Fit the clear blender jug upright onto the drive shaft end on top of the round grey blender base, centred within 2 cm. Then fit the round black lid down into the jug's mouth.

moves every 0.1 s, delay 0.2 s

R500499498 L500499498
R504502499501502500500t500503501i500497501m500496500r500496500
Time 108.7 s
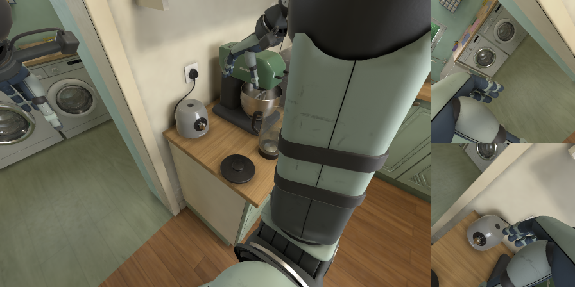C546 R516554359500600499425500566081t513490603i518589604m503590605r489590602e525503281 L422549313500600500575500434080t513510603i518411604m503411605r489410602e454513229

R509507499503504501500t500507501i500493501m500493500r500493500e490502504
R516514499505507502500t500510501i500490501m500490500r500490500e486503504
R523520500506510503500t500511500i500490500m500489500r500490500e488503504
R529524501508512504500t500511500i500490500m500489500r500489500e488504510
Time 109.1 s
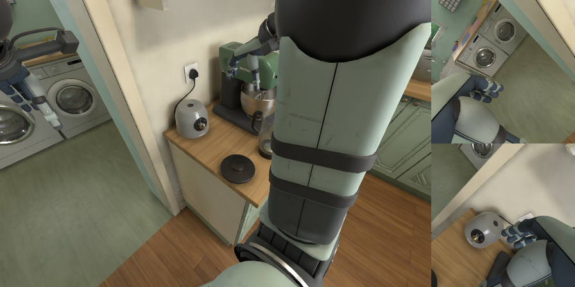C546 R519556359499600502428497569077t513495605i518583606m503584605r490584602e523503281 L422549313500600500575499434080t513510603i518411604m503411605r489410602e454513229

R532527502509514504500t500511500i500490500m500489500r500489500e492504512
R533529503509515504500t500511500i500489500m500489500r500489500e496505517
R534529502509515505500t500505500i500499500m500499500r500495500e501506522
R534529502510515505500t501516498i500493499m500496499r500496500e509505522 L500500498
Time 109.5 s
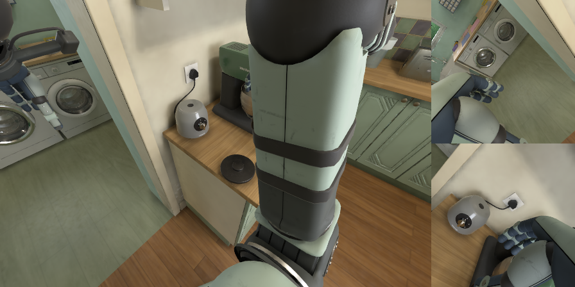C546 R531568361494599515443484581050t513508605i518570606m503571605r490571602e518504284 L422549313500600500575499434080t513510603i518411604m503411605r489410602e455513229

R533530502510515504500t500501500i500498500m500497500e519503520
R533530502509515504500t500499500i500499500m500498500r500497500e521506527
R533529502509515504500t500510498i500493499m500495499e524511532
R531528502509514504500t500499500i500498500m500498500e530511527
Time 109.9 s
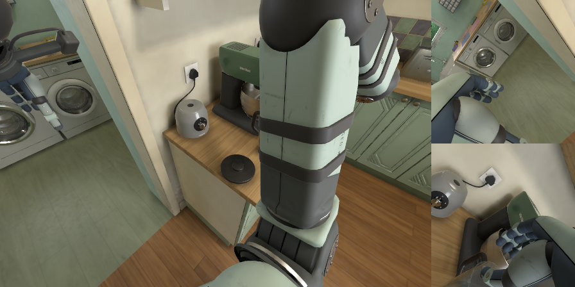C546 R548583364492594532467467588037t513516604i518565605m503566605r490565602e525507297 L422549313500600500575500434080t513510603i518411604m503411605r489410602e454513229

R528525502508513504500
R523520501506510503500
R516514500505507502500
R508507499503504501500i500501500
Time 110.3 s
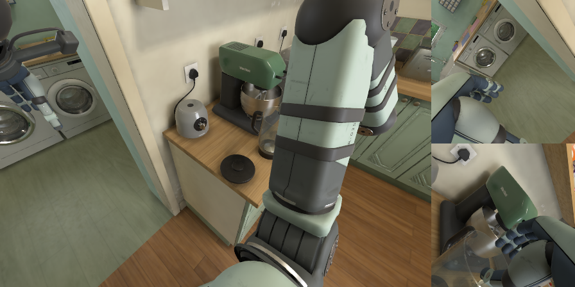C546 R559593366494590543485456589034t513517604i518563605m503563605r490564602e535510304 L422549313500600500575499434080t513510603i518411604m503411605r489410602e454513229

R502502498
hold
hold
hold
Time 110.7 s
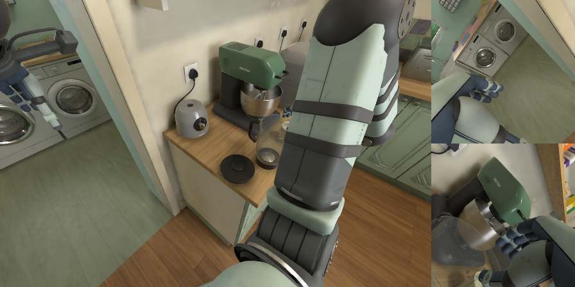C546 R562596366495588547490453588036t513515604i518564605m503564605r490564602e542512307 L422549313500600500575500434080t513510603i518411604m503411605r489410602e454513229

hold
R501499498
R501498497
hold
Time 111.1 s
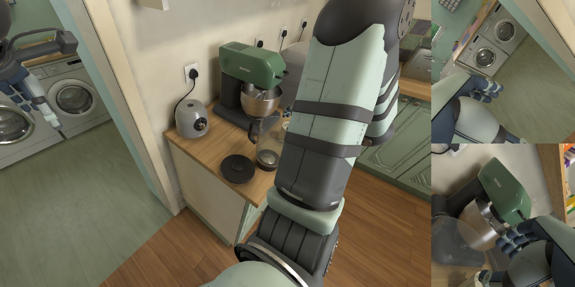C546 R562596366495588546490453588036t513515604i518564605m503564605r490564602e543512307 L422549313500600500575499434080t513510603i518411604m503411605r489410602e454513229

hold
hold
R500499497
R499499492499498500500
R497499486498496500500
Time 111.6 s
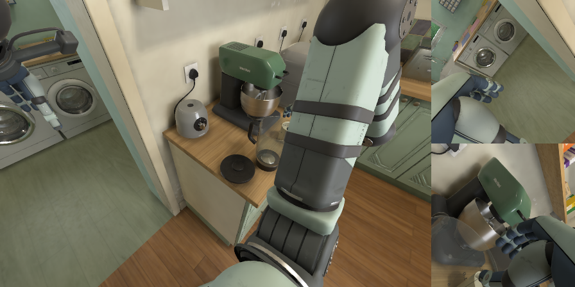C546 R562595366495588546490453588036t513515604i518564605m503564605r490564602e543512307 L422549313500600500575499434080t513510603i518411604m503411605r489410602e454513229

R495499479498493500500
R494501475497492499500
R494507477497492499500
R494515482497493500500
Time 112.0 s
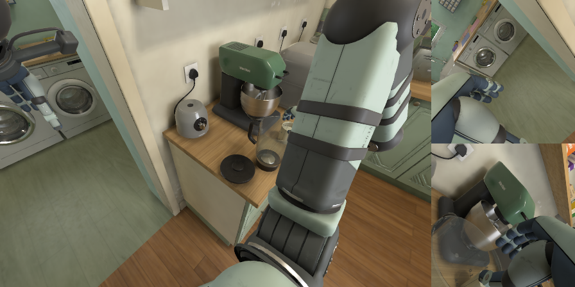C546 R561595361492589544485455588036t513515604i518564605m503564605r490564602e545511304 L422549313500600500575499434080t513510603i518411604m503411605r489410602e454513229

R497524490498496500500
R499529497e524518518
R500529500e523521520
R500526499e521521518
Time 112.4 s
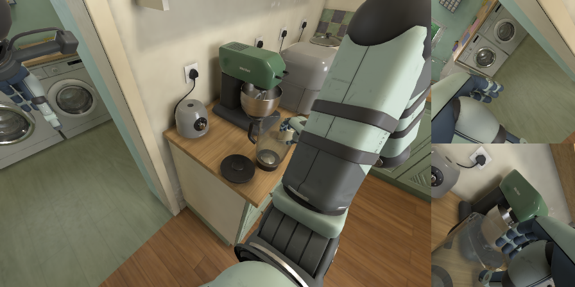C546 R559602354489591540476459588036t513515604i518564605m503564605r490564602e553513304 L422549313500600500575499434080t513510603i518411604m503411605r489410602e454513230

R500520497500500500500e517519515
R500515496e512515511
R500507497
hold
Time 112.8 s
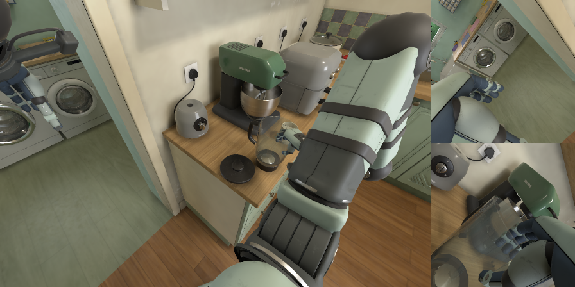C546 R559614353489591539476459588036t513515604i518564605m503564605r490564602e563523312 L422549313500600500575500434080t513510603i518411604m503411605r489410602e454513229

hold
Rt500503500i500496500m500497500r500496500
Rt500505500i500495500m500495500r500495500
Ri500495500r500495500
Rt500504500i500495500m500495500r500495500
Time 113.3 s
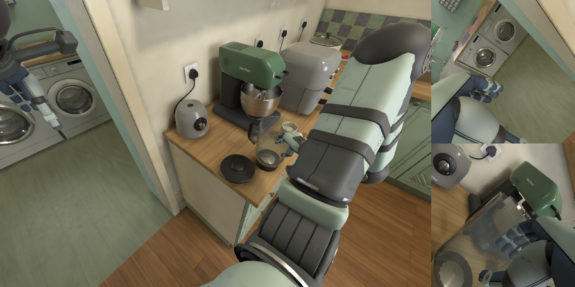C546 R559615353489591539476459588035t513515604i518563605m503563605r490563602e563524313 L422549313500600500575499434080t513510603i518411604m503411605r489410602e454513229

Rt500504500i500495500m500495500r500495500
Rt500504500i500495500m500495500r500495500
Rt500504500i500495500m500495500r500495500
Rt500504500i500495500m500495500r500495500
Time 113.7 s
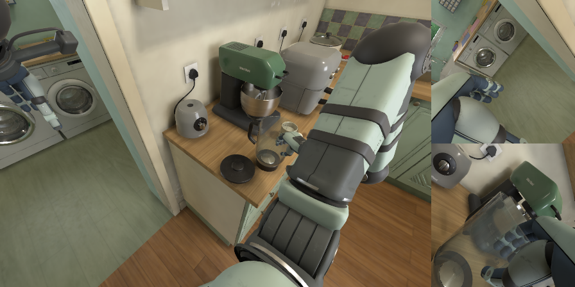C546 R559615353489591539476459588023t513521604i518556605m503557605r490556602e563524313 L422549313500600500575499434080t513510603i518411604m503411605r489410602e454513229

Rt500504500i500494500m500495500r500495500
Rt500504500i500494500m500495500r500494500
Rt500505500i500494500m500495500r500494500
Rt499500500i500494500m500495500r500494500
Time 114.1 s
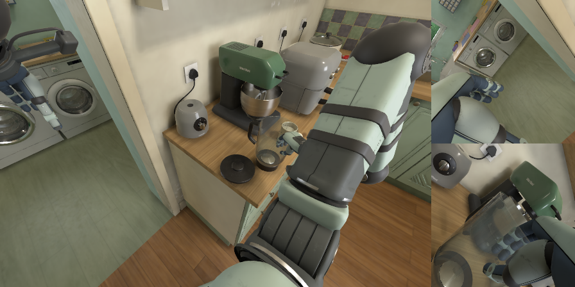C546 R559615353489591539476459588013t513525604i518550606m503550605r490550602e563524313 L422549313500600500575499434080t513510603i518411604m503411605r489410602e454513229

Rm500495500
Rt500508498i500495498m500499499r500495500
Rt502523492i499489495m500497497
Rt504534484i498485492m500494496
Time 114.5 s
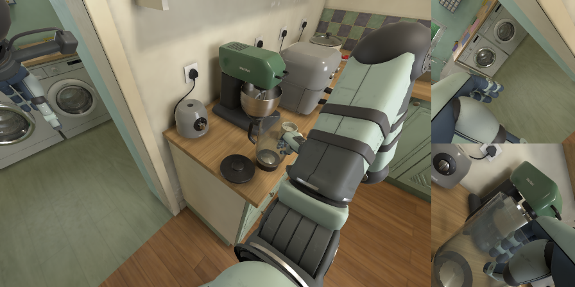C546 R559615353489591539476460588007t513525605i518544606m503544605r490543603e563524313 L422549313500600500575499434080t513510603i518411604m503411605r489410602e454513229

Rt505535481i499486492m501493496r501494497
Rr502492496
Rt504530485i498488494m500496498
Rt503524490i500491496m499498499r501494497
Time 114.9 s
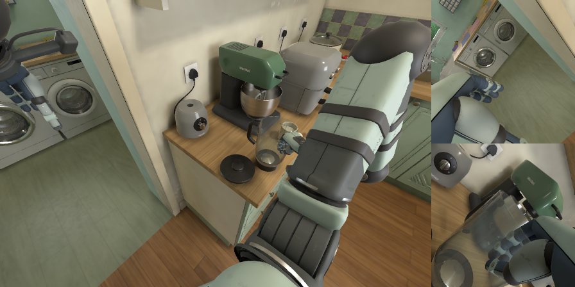C546 R559616353489592538476460589000t513530604i518540604m504541603r489542603e562523313 L422549313500600500575500434080t513510603i518411604m503411605r489410602e454513229

hold
R500499499
R500498499
R500492499
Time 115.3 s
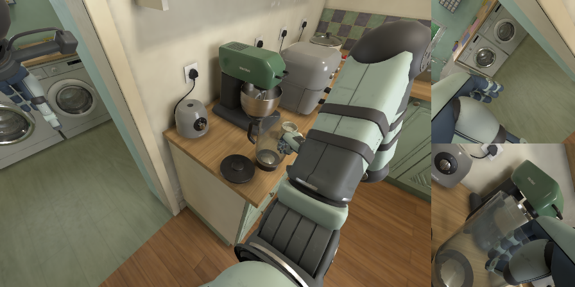C546 R559616353489592538476460589000t513529604i520540604m503541603r489541603e562523313 L422549313500600500575499434080t513510603i518411604m503411605r489410602e454513229

R499484499
R498474499t503529486i497490495m501497498r502493497
R497467500503499501500t504532483i497489494m501496498r502493496
R492464503503496501500t504534481i497487493
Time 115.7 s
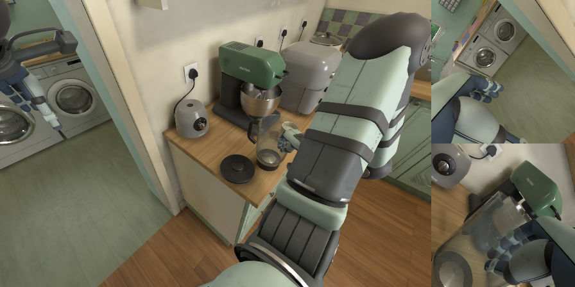C546 R558612353490592538476461589000t513528605i519540604m503541603r489541603e559521311 L422549313500600499575499434080t513510603i518411604m503411605r489410602e454513228

R487464508503494501500
R484468513503493501500i499486493m500496498r501495497
R482471515504492501500t504532482
R482471515504491501500e488491488
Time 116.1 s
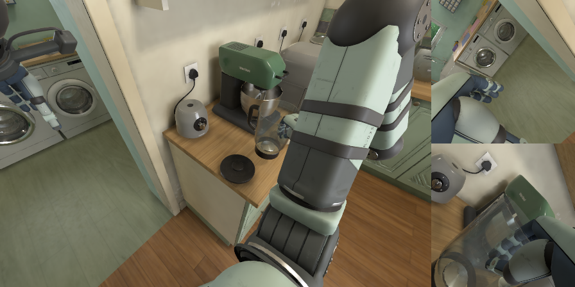C546 R554598357486591538470460587000t513530604i518541604m504540603r490539602e547513306 L422549313500600500575500434080t513510603i518411604m503411605r489410602e454513229

R482470514504491501500e492491485
R482470513504492502500e492494489
R482470513503492501500e491496493
R481470514503491501500t504533482m500495497
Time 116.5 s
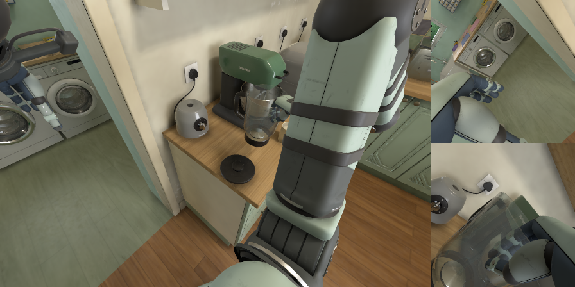C546 R546587364480590538460457581000t513530604i518541604m504540603r490540602e539509301 L422549313500600500575499434080t513510603i518411604m503411605r489410602e454513228

R481471514504491501500
R483473513504492502500
R485475511503493502500
R489479507503495502500
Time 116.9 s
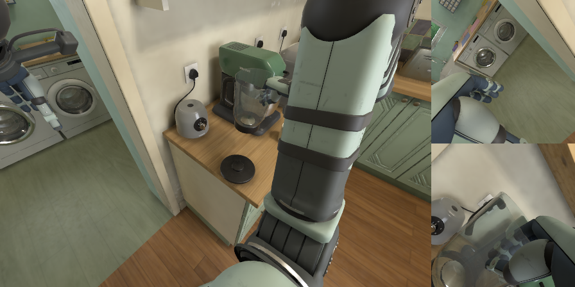C546 R537575372474589536449455573000t513530604i518540604m504540603r490540602e534507298 L422549313500600500575499434080t513510603i518411604m503411605r489410602e454513228

R492484504503497501500
R496490501
hold
hold
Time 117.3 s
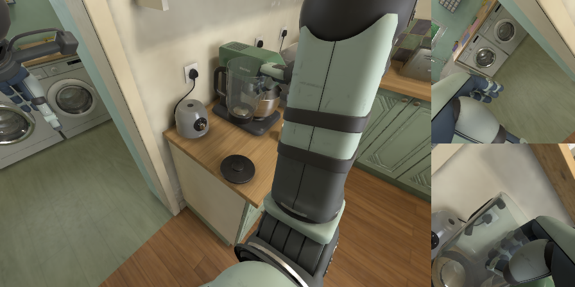C546 R532569375472589536445454570000t513530604i518540604m504540603r490540602e533507297 L422549313500600500575499434080t513510603i518411604m503411605r489410602e454513228

hold
R495496503502497502500
R487496509502495501500
R479497515502493501500t504533482i498487493m501495496
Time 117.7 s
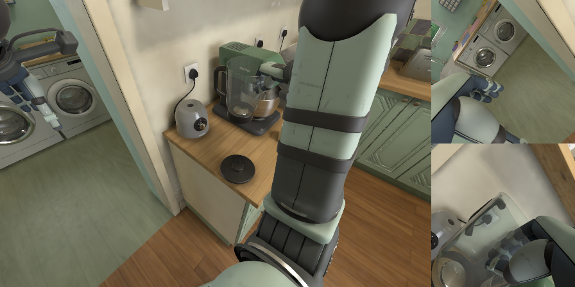C546 R532569375472589536445454570000t513530604i518540604m504540603r490540602e533507297 L422549313500600500575499434080t513510603i518411604m503411605r489410602e454513228

R472497521502490500500
R467496526501488500500
R464496528501487500500
R463496528501486500500
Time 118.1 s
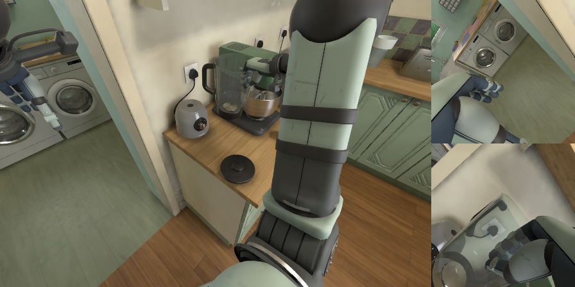C546 R520569385467590530434456561000t513530604i517541604m506540602r490539602e533511306 L422549313500600500575499434080t513510603i518411604m503411605r489410602e454513228

R463495529501486500500e511523530
R462495529501487500500e512528533
R463495528501487500500e510536537
R466497526501489500500e508543538
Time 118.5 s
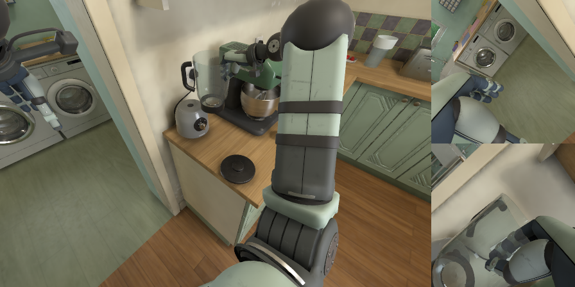C546 R503569399464591521422458546000t514530604i517541604m506540602r490539602e536521318 L422549313500600500575500434080t513510603i518411604m503411605r489410602e454513228

R470499522501492501500i500488494m498494497e507547537
R475500518501495502500e504546530
R480501515502498502500e502542524
R484502511e499534517
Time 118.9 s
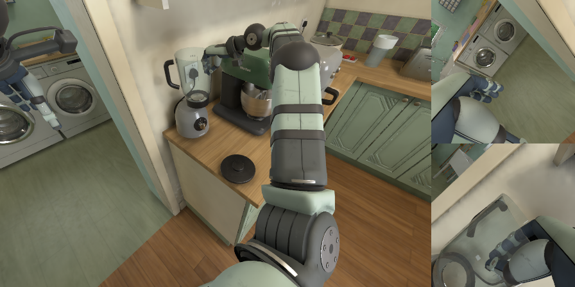C546 R490570408463592515416460536000t513530604i516541604m503540602r490539602e538534329 L422549312500600500575499434080t513510603i518411604m503411605r489410602e454513228

R489501507e498526511
R494498502e499516506
Re501507503
hold
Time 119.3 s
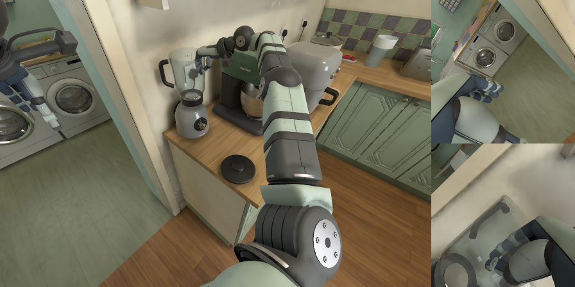C546 R484573414463592515415460535000t513530604i516541604m502539602r490538601e537548337 L422549312500600500575499434080t513510603i518411604m503411605r489410602e454513227

hold
hold
Rm502495497r500497498
R498499495
R496504493
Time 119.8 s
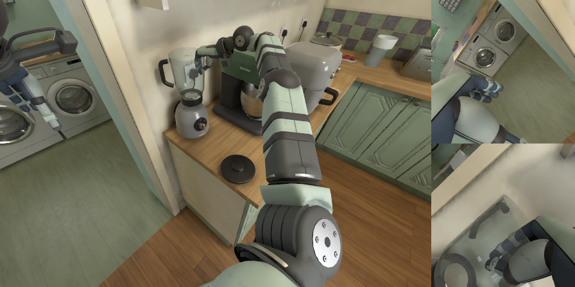C546 R484572414463591515416460535000t513530604i516541604m502539602r490538601e537550337 L422549312500600500575499434080t513510603i518411604m503411605r489410602e454513228

R495506492
R496507493
R497506494
R500506496t503533482m500494496
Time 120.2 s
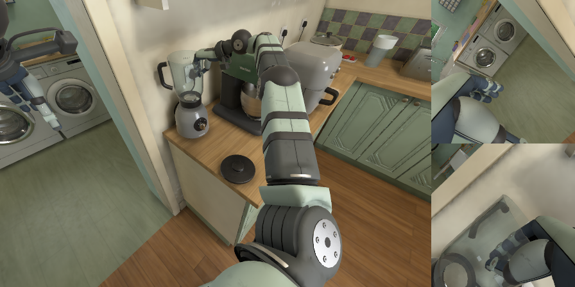C546 R482576413463591515416460535000t513530604i516541604m504540602r489539601e535546336 L422549312500600500575499434080t513510603i518411604m503411605r489410602e454513228

R501503496
hold
Ri500488495m498493495
R500500498
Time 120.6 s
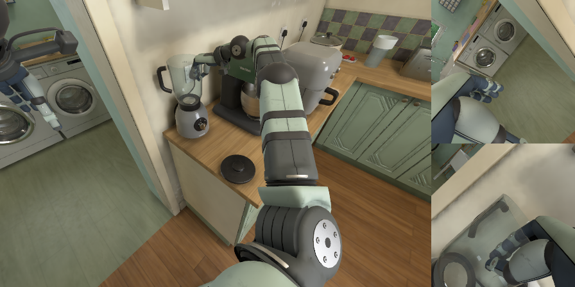C546 R482578413462591516416459535000t513530604i516541604m506540602r489539601e534546336 L422549312500600500575499434080t513510603i518411604m503411605r489410602e454513228

hold
Ri498489495
R500500497500500500500t501518493i499495498m499496498r501498499
R500498497t500501500i499500500m501500500r500499500
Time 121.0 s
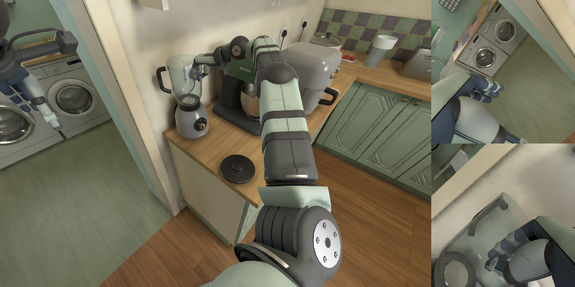C546 R482579413462591516416459535000t513530604i518541605m505540602r489540602e534546336 L422549313500600500575500434080t513510603i518411604m503411605r489410602e454513228

R500497497t500499500i498501500m501500500r500500499
R501496497i499501500m501501500r500500499
Rt500500499r500502500
Ri500501500m500502500
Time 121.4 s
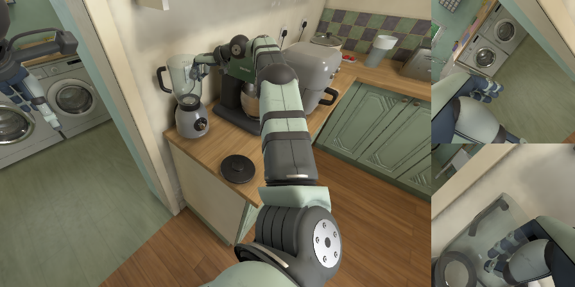C546 R482578413463592515415460535001t514527605i519542605m505540603r489540602e534546336 L422549313500600500575499434080t513510603i518411604m503411605r489410602e454513228

R501497495500500501500t499497499i500505499m500505500r500506500
Rt498494499i500514500m500511501r500509500
R500498496t498491500i499519499m499513502r500517501
Rt499491500i499517500m499514502r500513501
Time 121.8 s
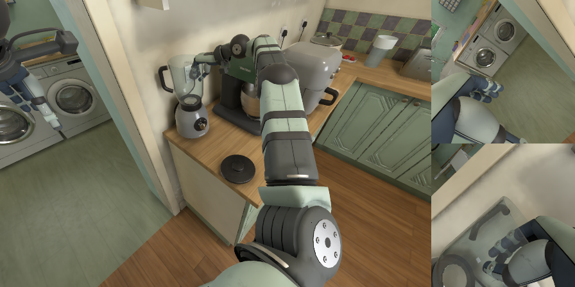C546 R482578413463592515416460536005t514525604i519544605m506543602r489542601e534546336 L422549313500600500575499434080t513510603i518411604m503411605r489410602e454513228

Rt500493501i499509501m498512502r500513500
Rt500497501i500503501m499508501r500508500
hold
R499499495
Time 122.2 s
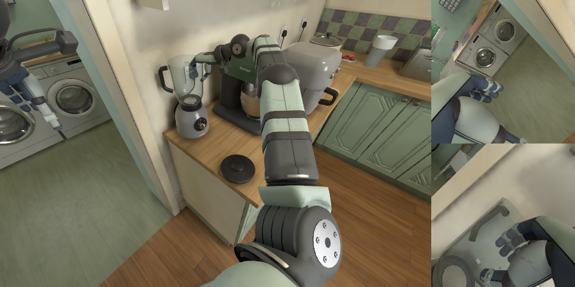C546 R482578413462591515416459535035t513515604i518564605m504561605r489561602e534547337 L422549313500600500575499434080t513510603i518411604m503411605r489410602e454513228

R499499495
hold
hold
hold
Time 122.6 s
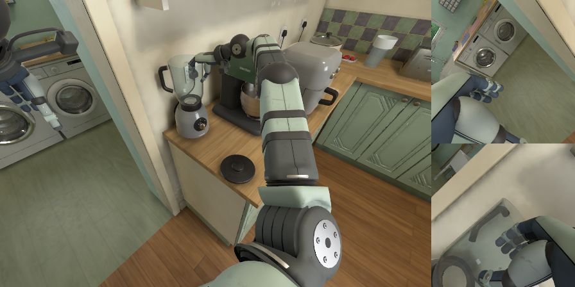C546 R482577413462591515416459535036t513515605i518564605m504563605r489564602e534546336 L422549313500600500575499434080t513510603i518411604m503411605r489410602e454513228

R500491497
R499480497
R499470496
R503464495499501501500
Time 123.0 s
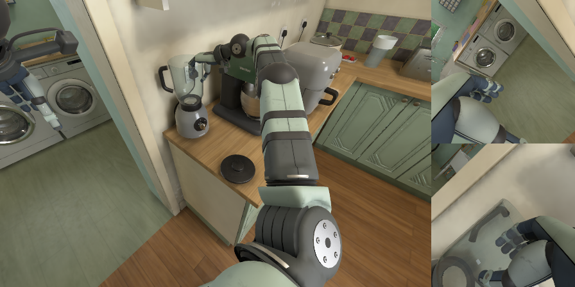C546 R482576413462591515416460535036t513515605i518564605m504563605r489564602e534546336 L422549313500600500575499434080t513510603i518411604m503411605r489410602e454513228

R517467490496503502500
R530477485494504503500e517492495
R532489483493505504500e516496497
R528501482492504504500e511495496
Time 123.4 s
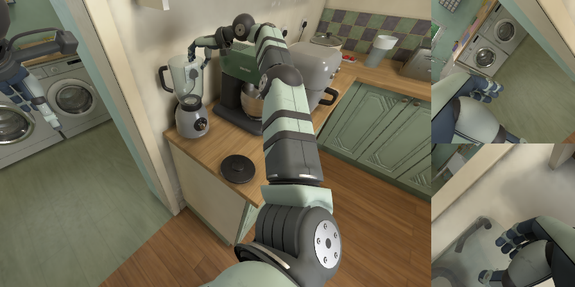C546 R484563412461591513417460538036t513515605i518564605m504563605r489564602e538546336 L422549313500600500575499434080t513510603i518411604m503411605r489410602e455513228

R525507481492503503500e506483491
R522510481492504503500e499472485
R518515479492505503500e494470483
R517520478492505503500e495477486
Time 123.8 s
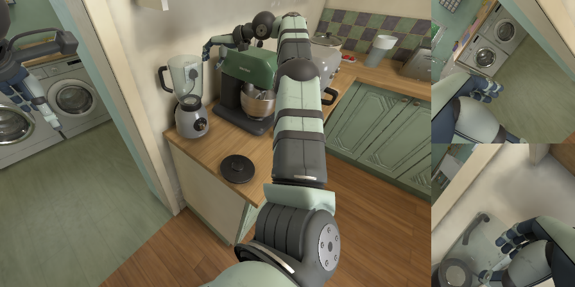C546 R497562406457590505422460548036t513515605i518564605m504563605r489564602e543541333 L422549313500600500575500434080t513510603i518411604m503411605r489410602e454513228

R517525477492505503500e501483489
R519533474490505504500e507486488
R520540471488506505500e514490489
R520541469487507505500e520494490
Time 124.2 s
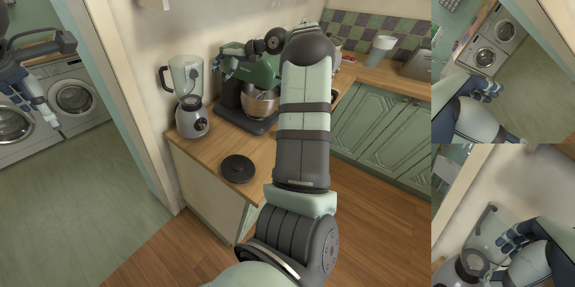C546 R506572396452587497429463560036t513515605i518564605m504563605r489564602e543527325 L422549313501600500575499434080t513510603i518411604m503411605r489410602e455513229

R519542467487507505500e519499494
R518541467488506505500
R518542468488506505500
R519542469487507505500
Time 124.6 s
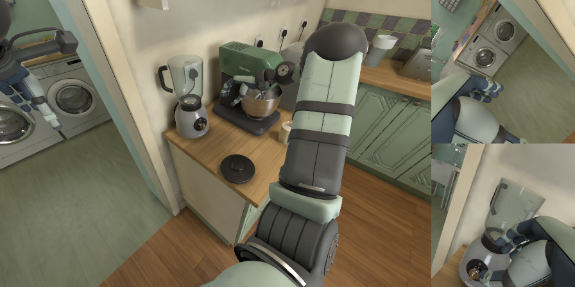C546 R513588384445582487437469572036t513515605i518564605m504563605r489564602e548525321 L422549313500600500575499434080t513510603i518411604m503411605r489410602e454513229

R520541469487507505500e525515504
R519541469488506505500e528519503
R519541468488506505500e523524507
R519541468488507505500
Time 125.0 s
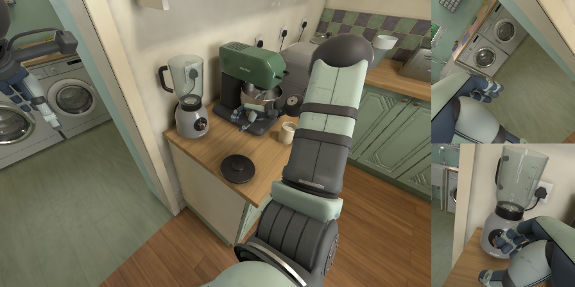C546 R521606371437574479448479583036t513515605i518564605m504563605r489564602e556530323 L422549313500600500575499434080t513510603i518411604m503411605r489410602e454513229

R518540469488507505500
R517538471489506505500
R515532475490505504500
R511524481493503503500
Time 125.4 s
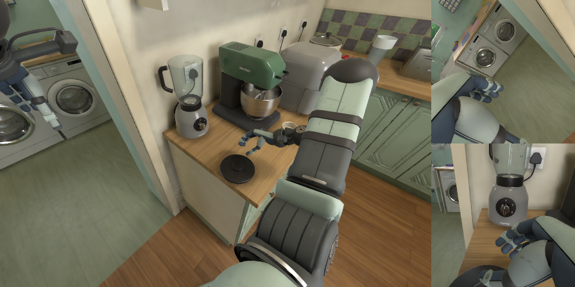C546 R530626356428563473459493591036t513515605i518564605m504563605r489564602e567545327 L422549313500600500575499434080t513510603i518411604m503411605r489410602e454513229

R507515487496502502500
R503506493498501501500
hold
hold
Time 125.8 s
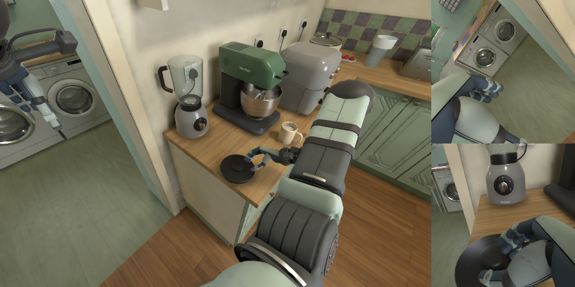C546 R534635350424558470463499593036t513515605i518564605m504563605r489564602e571551327 L422549313500600500575500434080t513510603i518411604m503411605r489410602e454513229

R500499499
hold
hold
R501499499
R501499500
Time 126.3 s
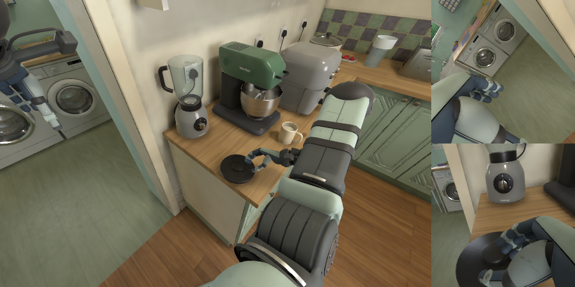C546 R534635350424557470463500593036t513515605i518564605m504563605r489564602e571552327 L422549313500600500575499434080t513510603i518411604m503411605r489410602e454513229

hold
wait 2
Rt500499500i500502500m500499499
Rt500493500i499509501m500488493r500493497
Rt500483500i497518500m500477478r501480487
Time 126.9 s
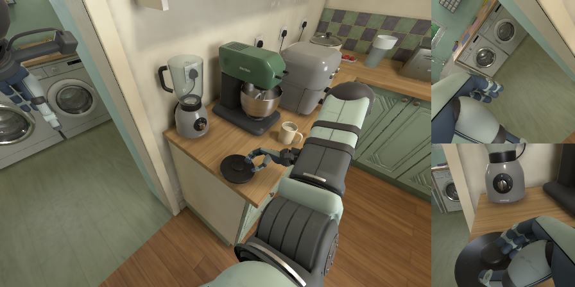C546 R534635350424557470463500593036t513515605i518564605m504563605r489564602e571552327 L422549313500600500575499434080t513510603i518411604m503411605r489410602e454513229

Rt500478499i495518499m501476468r502470467
Rt500482498i497515498m500488470r502478461
Rt500490498i498509498m500496481r501491469
Ri499504499m501499492
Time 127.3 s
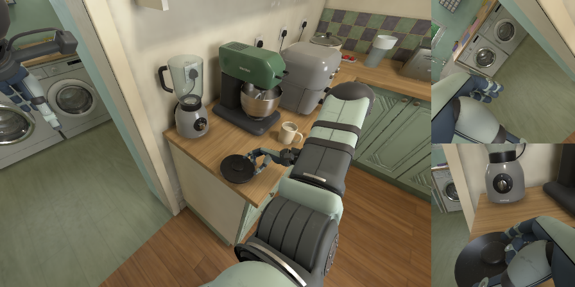C546 R534635350424557470464500593055t512494604i514585605m504537573r491534571e571552327 L422549313500600500575499434080t513510603i518411604m503411605r489410602e454513229

Rm501499495r500501494
Rt500504501
R496500501t500508501i499496501
R490502505t500508501i499493501
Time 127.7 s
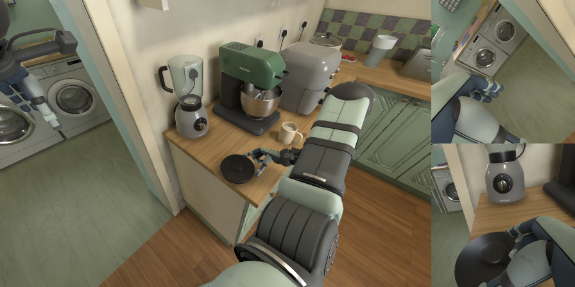C546 R534635350424557470463500593060t512490603i513589604m505536564r491534556e571552327 L422549313500600500575499434080t513510603i518411604m503411605r489410602e454513229

R485503509t500506500i500491501
R481504512t500504500
R482507511t500502500e494506506
R485510509t500508501i500492501m500500498r500500499
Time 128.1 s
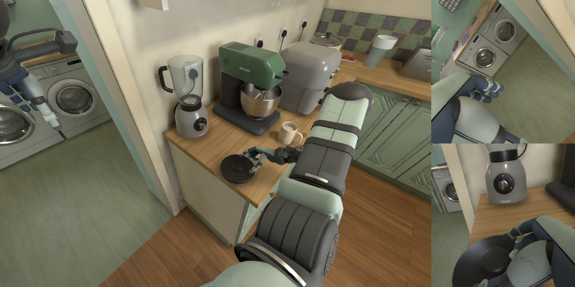C546 R529637353424557470463500593046t513499605i513580605m505536563r491534555e571552328 L422549313500600500575500434080t513510603i518411604m503411605r489410602e454513229

R491512505t500501500i500499500m500500499r500499500
R496513502
R499514499m500500501r500500501
R500513498
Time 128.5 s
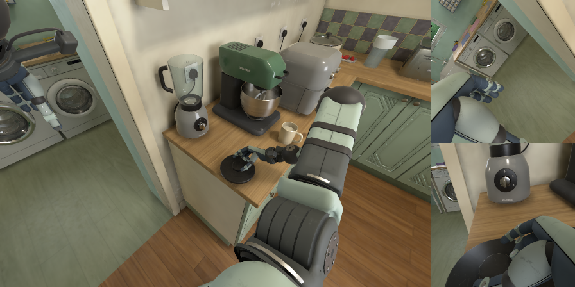C546 R524642357424557470463500593040t513504605i513576606m505536562r491534555e570556329 L422549313500600500575499434080t513510603i518411604m503411605r489410602e454513229

R500508498
hold
hold
Ri500499500
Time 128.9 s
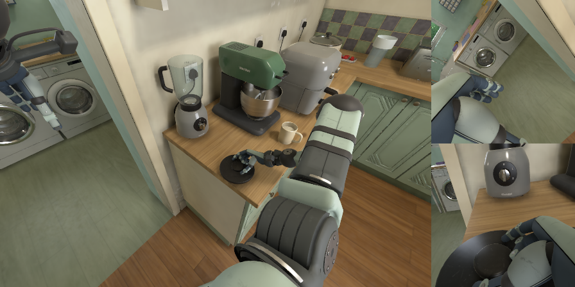C546 R523646357423557470463499593043t513502605i513578605m506536562r491534556e572561330 L422549313500600500575500434080t513510603i518411604m503411605r489410602e454513229

Rt500504500i500496500
Rt500507500i500493500
Rt500510500i500490500
Rt500510500i500489500
Rt500499500i500499500
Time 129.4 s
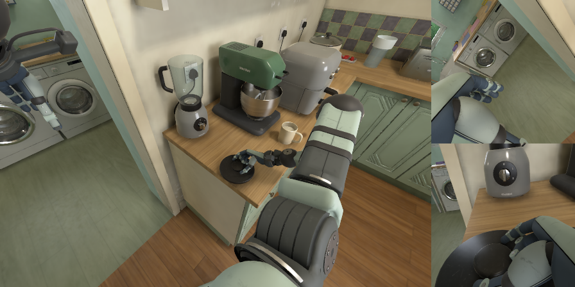C546 R523646357424557470463499593038t513505605i513574605m506536562r491534556e572560330 L422549313500600500575499434080t513510603i518411604m503411605r489410602e454513229

Rt500505500i500496500m500500499r500500499
Rt501512499i501489499m500500497r500500497
Rt501516498i501485498
Rm500500497
Rt501519497i502482497m500500497r500500498
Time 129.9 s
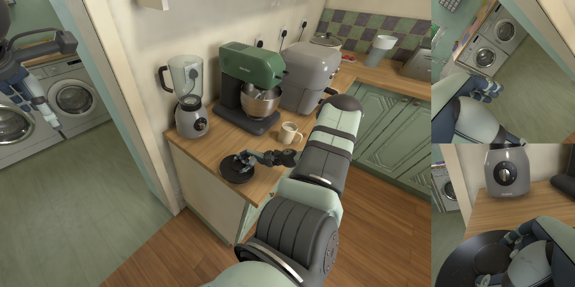C546 R523646357424557470463499593031t513509605i513567605m506536560r491534554e572560330 L422549313500600500575499434080t513510603i518411604m503411605r489410602e454513229

Rr500500498
Rm500500497r500500498
Rr500500498
R500494499
R500486499m500501498r501501498
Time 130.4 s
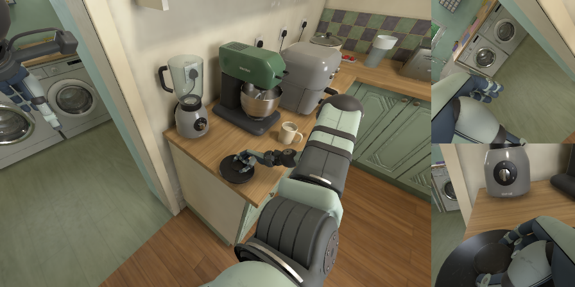C546 R523646357424557470463500593030t513510604i513567605m506536556r491534551e572561330 L422549313500600500575499434080t513510603i518411604m503411605r489410602e454513229

R499477500
R498471500r500501498
R495466504
R491462509
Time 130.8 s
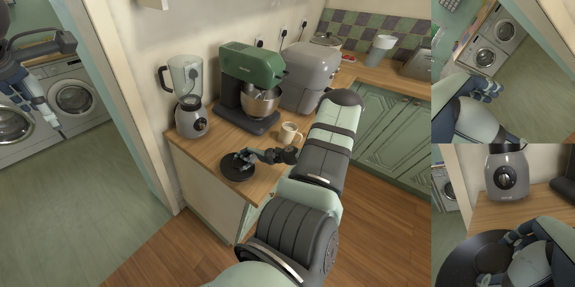C546 R523640357424557470464500593030t513510604i513567605m506537554r492535549e568553330 L422549313500600500575499434080t513510603i518411604m503411605r489410602e454513229

R489461512m500500499r500501499
R489463512
R491470509
R494479506
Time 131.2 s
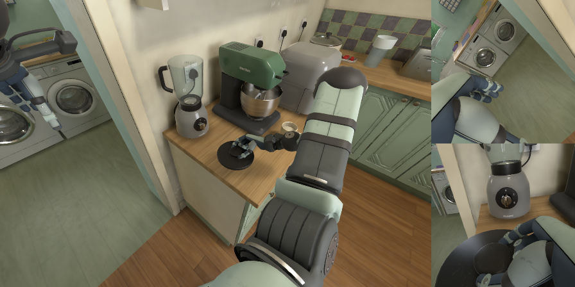C546 R520626361424557470463500593030t513510604i513567605m506537553r491535548e563543328 L422549313500600500575499434080t513510603i518411604m503411605r489410602e454513229

R497488503
hold
hold
R498491501500502500500
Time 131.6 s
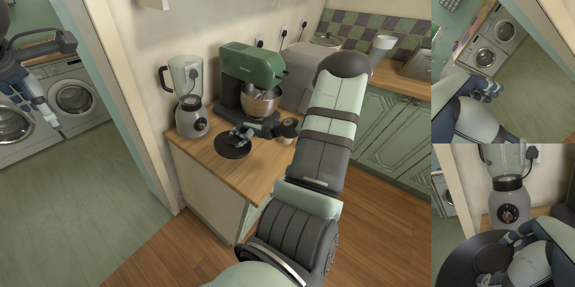C546 R517616365424557470463500593030t513510604i513567605m506537553r491536547e559536326 L422549313500600500575499434080t513510603i518411604m503411605r489410602e454513229

R495481504500503500500
R492470507500504500500
R491462509500505500500
R490455511501506500500e478474486
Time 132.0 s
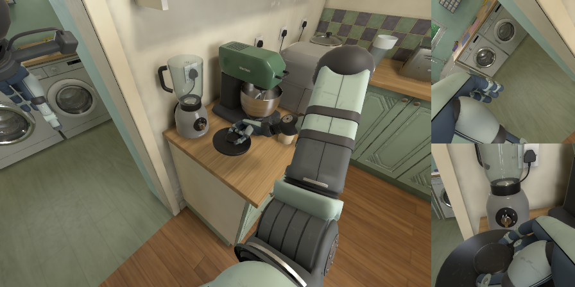C546 R516613366423557472465500594030t513510604i513567605m506537553r491536547e557533324 L422549313500600500575500434080t513510603i518411604m503411605r489410602e454513229

R488452513501506500500e475475484
R487451514500506500500e479476480
R487450514500506500500
R488449513500507500500e478481481
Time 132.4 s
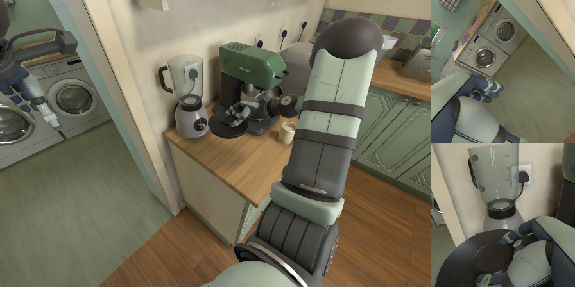C546 R512595372421557478473500596030t513510604i513567605m506537553r491536547e549522318 L422549313500600500575500434080t513510603i518411604m503411605r489410602e454513229

R488450513501507501500e474485485
R487451514501507501500
R485452516500507500500
R482456520500507500500e477497495
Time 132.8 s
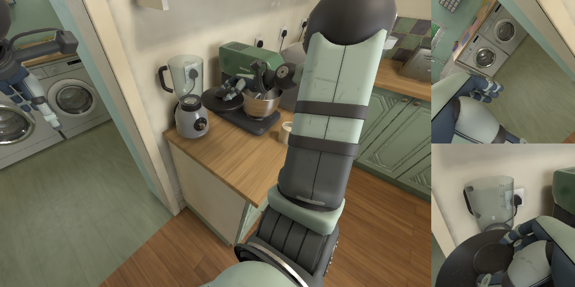C546 R505571380419557487484500599030t513510604i513567605m506537553r491536547e537512307 L422549313500600500575500434080t513510603i518411604m503411605r489410602e454513229

R478463525500508500500e474502503
R472475532500508500500e479506510
R469484536501507501500t503518498i501482497e483511516
R468493538501507501500
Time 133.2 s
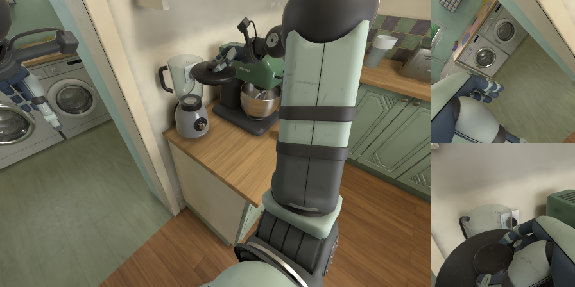C546 R498555389419558494493500600030t513510604i513567605m506537553r491536547e530511305 L422549313500600500575500434080t513510603i518411604m503411605r489410602e454513229

R469499538501507501500
R473501533500506500500
R477501527500505500500
R481502522t500518497
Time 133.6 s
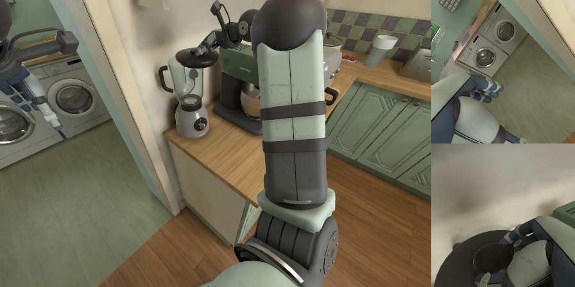C546 R484551406418557503503500600030t514510605i513567605m506537553r491536547e523516312 L422549313500600500575499434080t513510603i518411604m503411605r489410602e455513229

R484503519
R487502516
R490502512501501500500
R495501505
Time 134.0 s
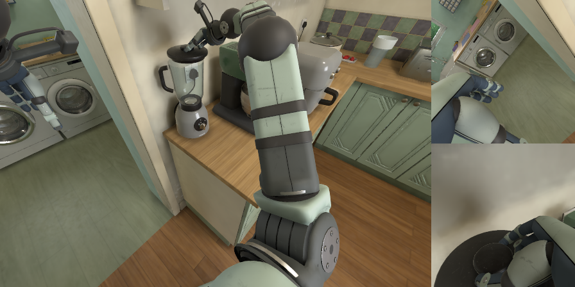C546 R475552417418557506507500600030t514510605i513567605m506537553r491536547e521525321 L422549313500600500575500434080t513510603i518411604m503411605r489410602e455513229

hold
hold
hold
hold
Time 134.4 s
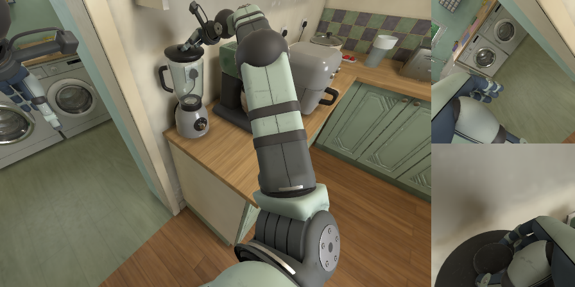C546 R472554421418557507508500600030t513510605i513567605m506537553r491536547e521528324 L422549313500600500575499434080t513510603i518411604m503411605r489410602e455513228

hold
hold
R499499497
R499499497
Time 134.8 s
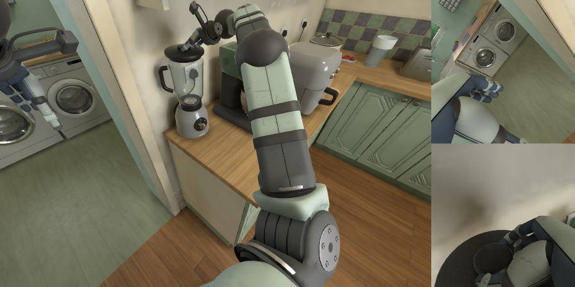C546 R472553421418557507508500600030t513510605i513567605m506537553r491536547e521528324 L422549313500600500575500434080t513510603i518411604m503411605r489410602e454513229

hold
hold
hold
R501505499
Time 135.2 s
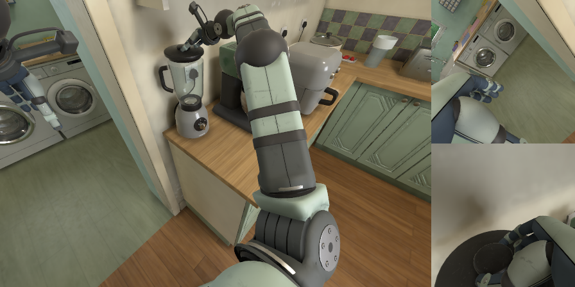C546 R472553421418557507508500600030t513510605i513567605m506537553r491536547e520528324 L422549313500600500575499434080t513510603i518411604m503411605r489410602e455513229

R502510500
R502511499
R501509498
R499505500t500518497
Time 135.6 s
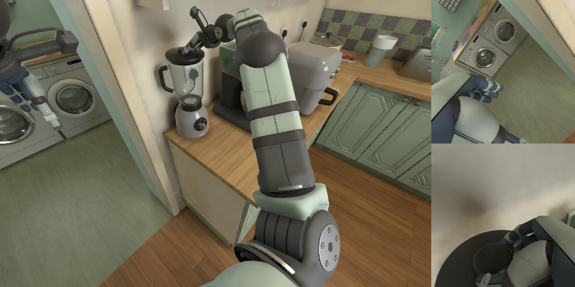C546 R472557422418557507508500600030t513510605i513567605m506537553r491536547e520529325 L422549313500600500575499434080t513510603i518411604m503411605r489410602e455513228

R499501502
R499501503
R499500502
R500502500
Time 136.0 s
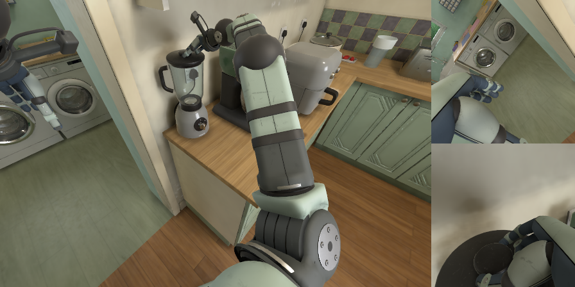C546 R472559423418558507508500600030t512510604i513567605m506537553r491536547e520531327 L422549313500600500575500434080t513510603i518411604m503411605r489410602e454513229

R501503497
R501504496
R500503495
R500502496
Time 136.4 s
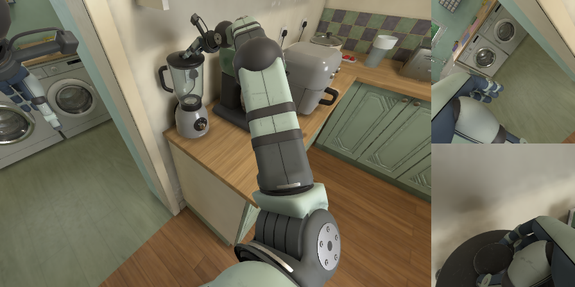C546 R472561424418557507508500600030t512510604i513567605m506537553r491536547e520532327 L422549313500600500575499434080t513510603i518411604m503411605r489410602e454513228

hold
hold
R500499497t499514498i501486498
R500498496t500505500i501495500
R500497496t500499500i500501500
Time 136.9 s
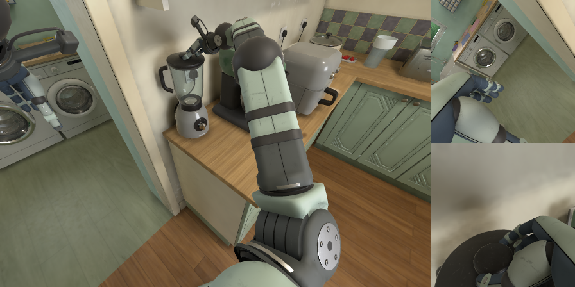C546 R472561424418557507508500600030t513510604i513567605m506537553r491536547e520532327 L422549313500600500575500434080t513510603i518411604m503411605r489410602e454513229

R500497497
Ri500501500
R500497497t500499500
Rt501497500i500503500
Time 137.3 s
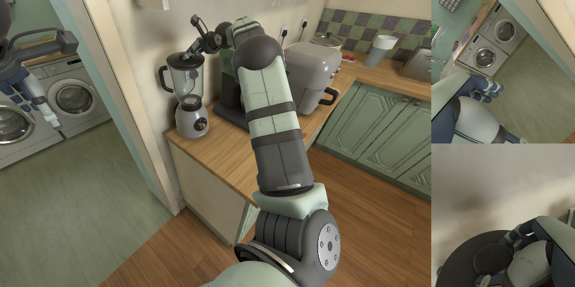C546 R472561423418558507508500600033t513508604i513569605m506537553r491536547e520531326 L422549313500600500575499434080t513510603i518411604m503411605r489410602e455513228

R500496498t501494500i500507500m500499503r500499502
R500490498t500492500i500509500m500499506r500498505
R502483496i500507500m500499507r500498506
R508482489m500500505
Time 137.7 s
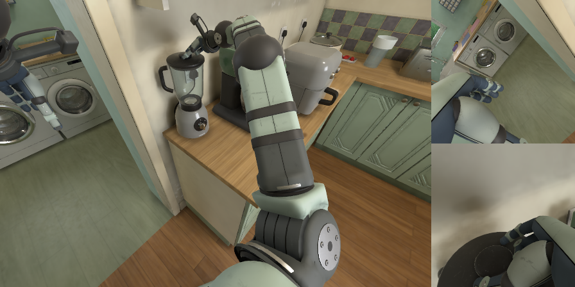C546 R472560423418557507508500600039t513504605i513574606m506537554r492535548e520531326 L422549313500600500575500434080t513510603i518411604m503411605r489410602e455513229

R515485481m500500504r500500503
R524489470r500500502
R532494462
R535497458r500500501
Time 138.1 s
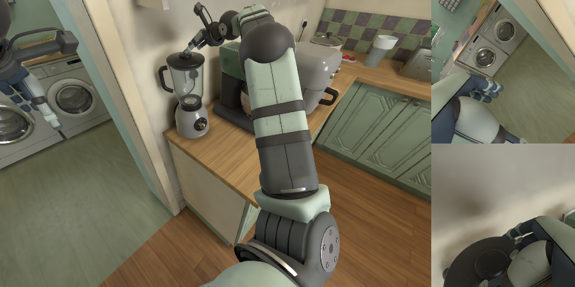C546 R477553418418557507508500600046t513499604i513580606m506536561r492534554e522526322 L422549313500600500575499434080t513510603i518411604m503411605r489410602e455513228

R535498458
R533498461e507483475
R529498466e506487480
R522499474e506491486
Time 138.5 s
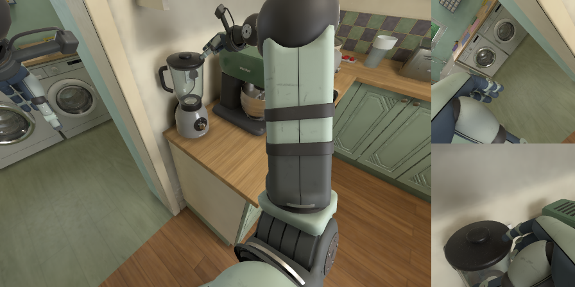C546 R491552401418557508509499600046t513499604i513580606m506536562r492534555e525513308 L422549313500600500575499434080t513510603i518411604m503411605r489410602e454513229

R514499482e501496493
R507499490e498500498
hold
hold
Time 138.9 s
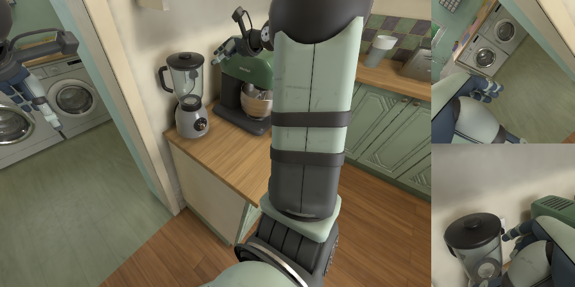C546 R500552392418557507508499600046t513499604i513580606m506536562r492534555e526509300 L422549313500600500575499434080t513510603i518411604m503411605r489410602e454513229

hold
hold
hold
hold
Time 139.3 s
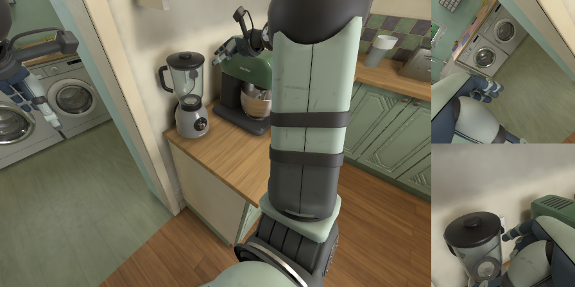C546 R500552391418557507508500600046t513499604i513580606m506536562r492534555e526509300 L422549313500600500575499434080t513510603i518411604m503411605r489410602e454513229

hold
hold
hold
hold
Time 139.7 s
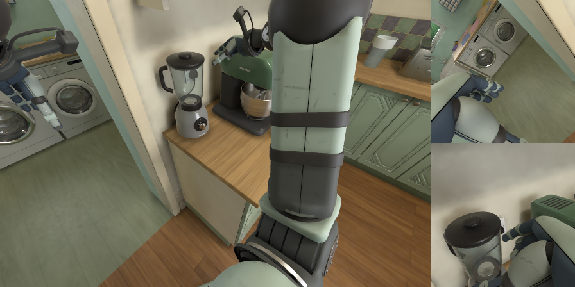C546 R500552391418557507508500600046t513499604i513580606m506536562r492534555e526509300 L422549313500600500575500434080t513510603i518411604m503411605r489410602e454513229

hold
hold
hold
hold
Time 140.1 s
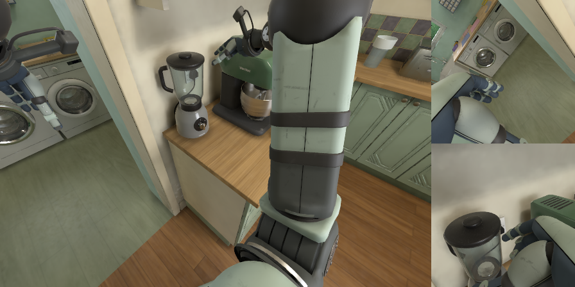C546 R500552391418557507508500600046t513499604i513580606m506536562r492534555e526509300 L422549313500600500575499434080t513510603i518411604m503411605r489410602e454513229

done
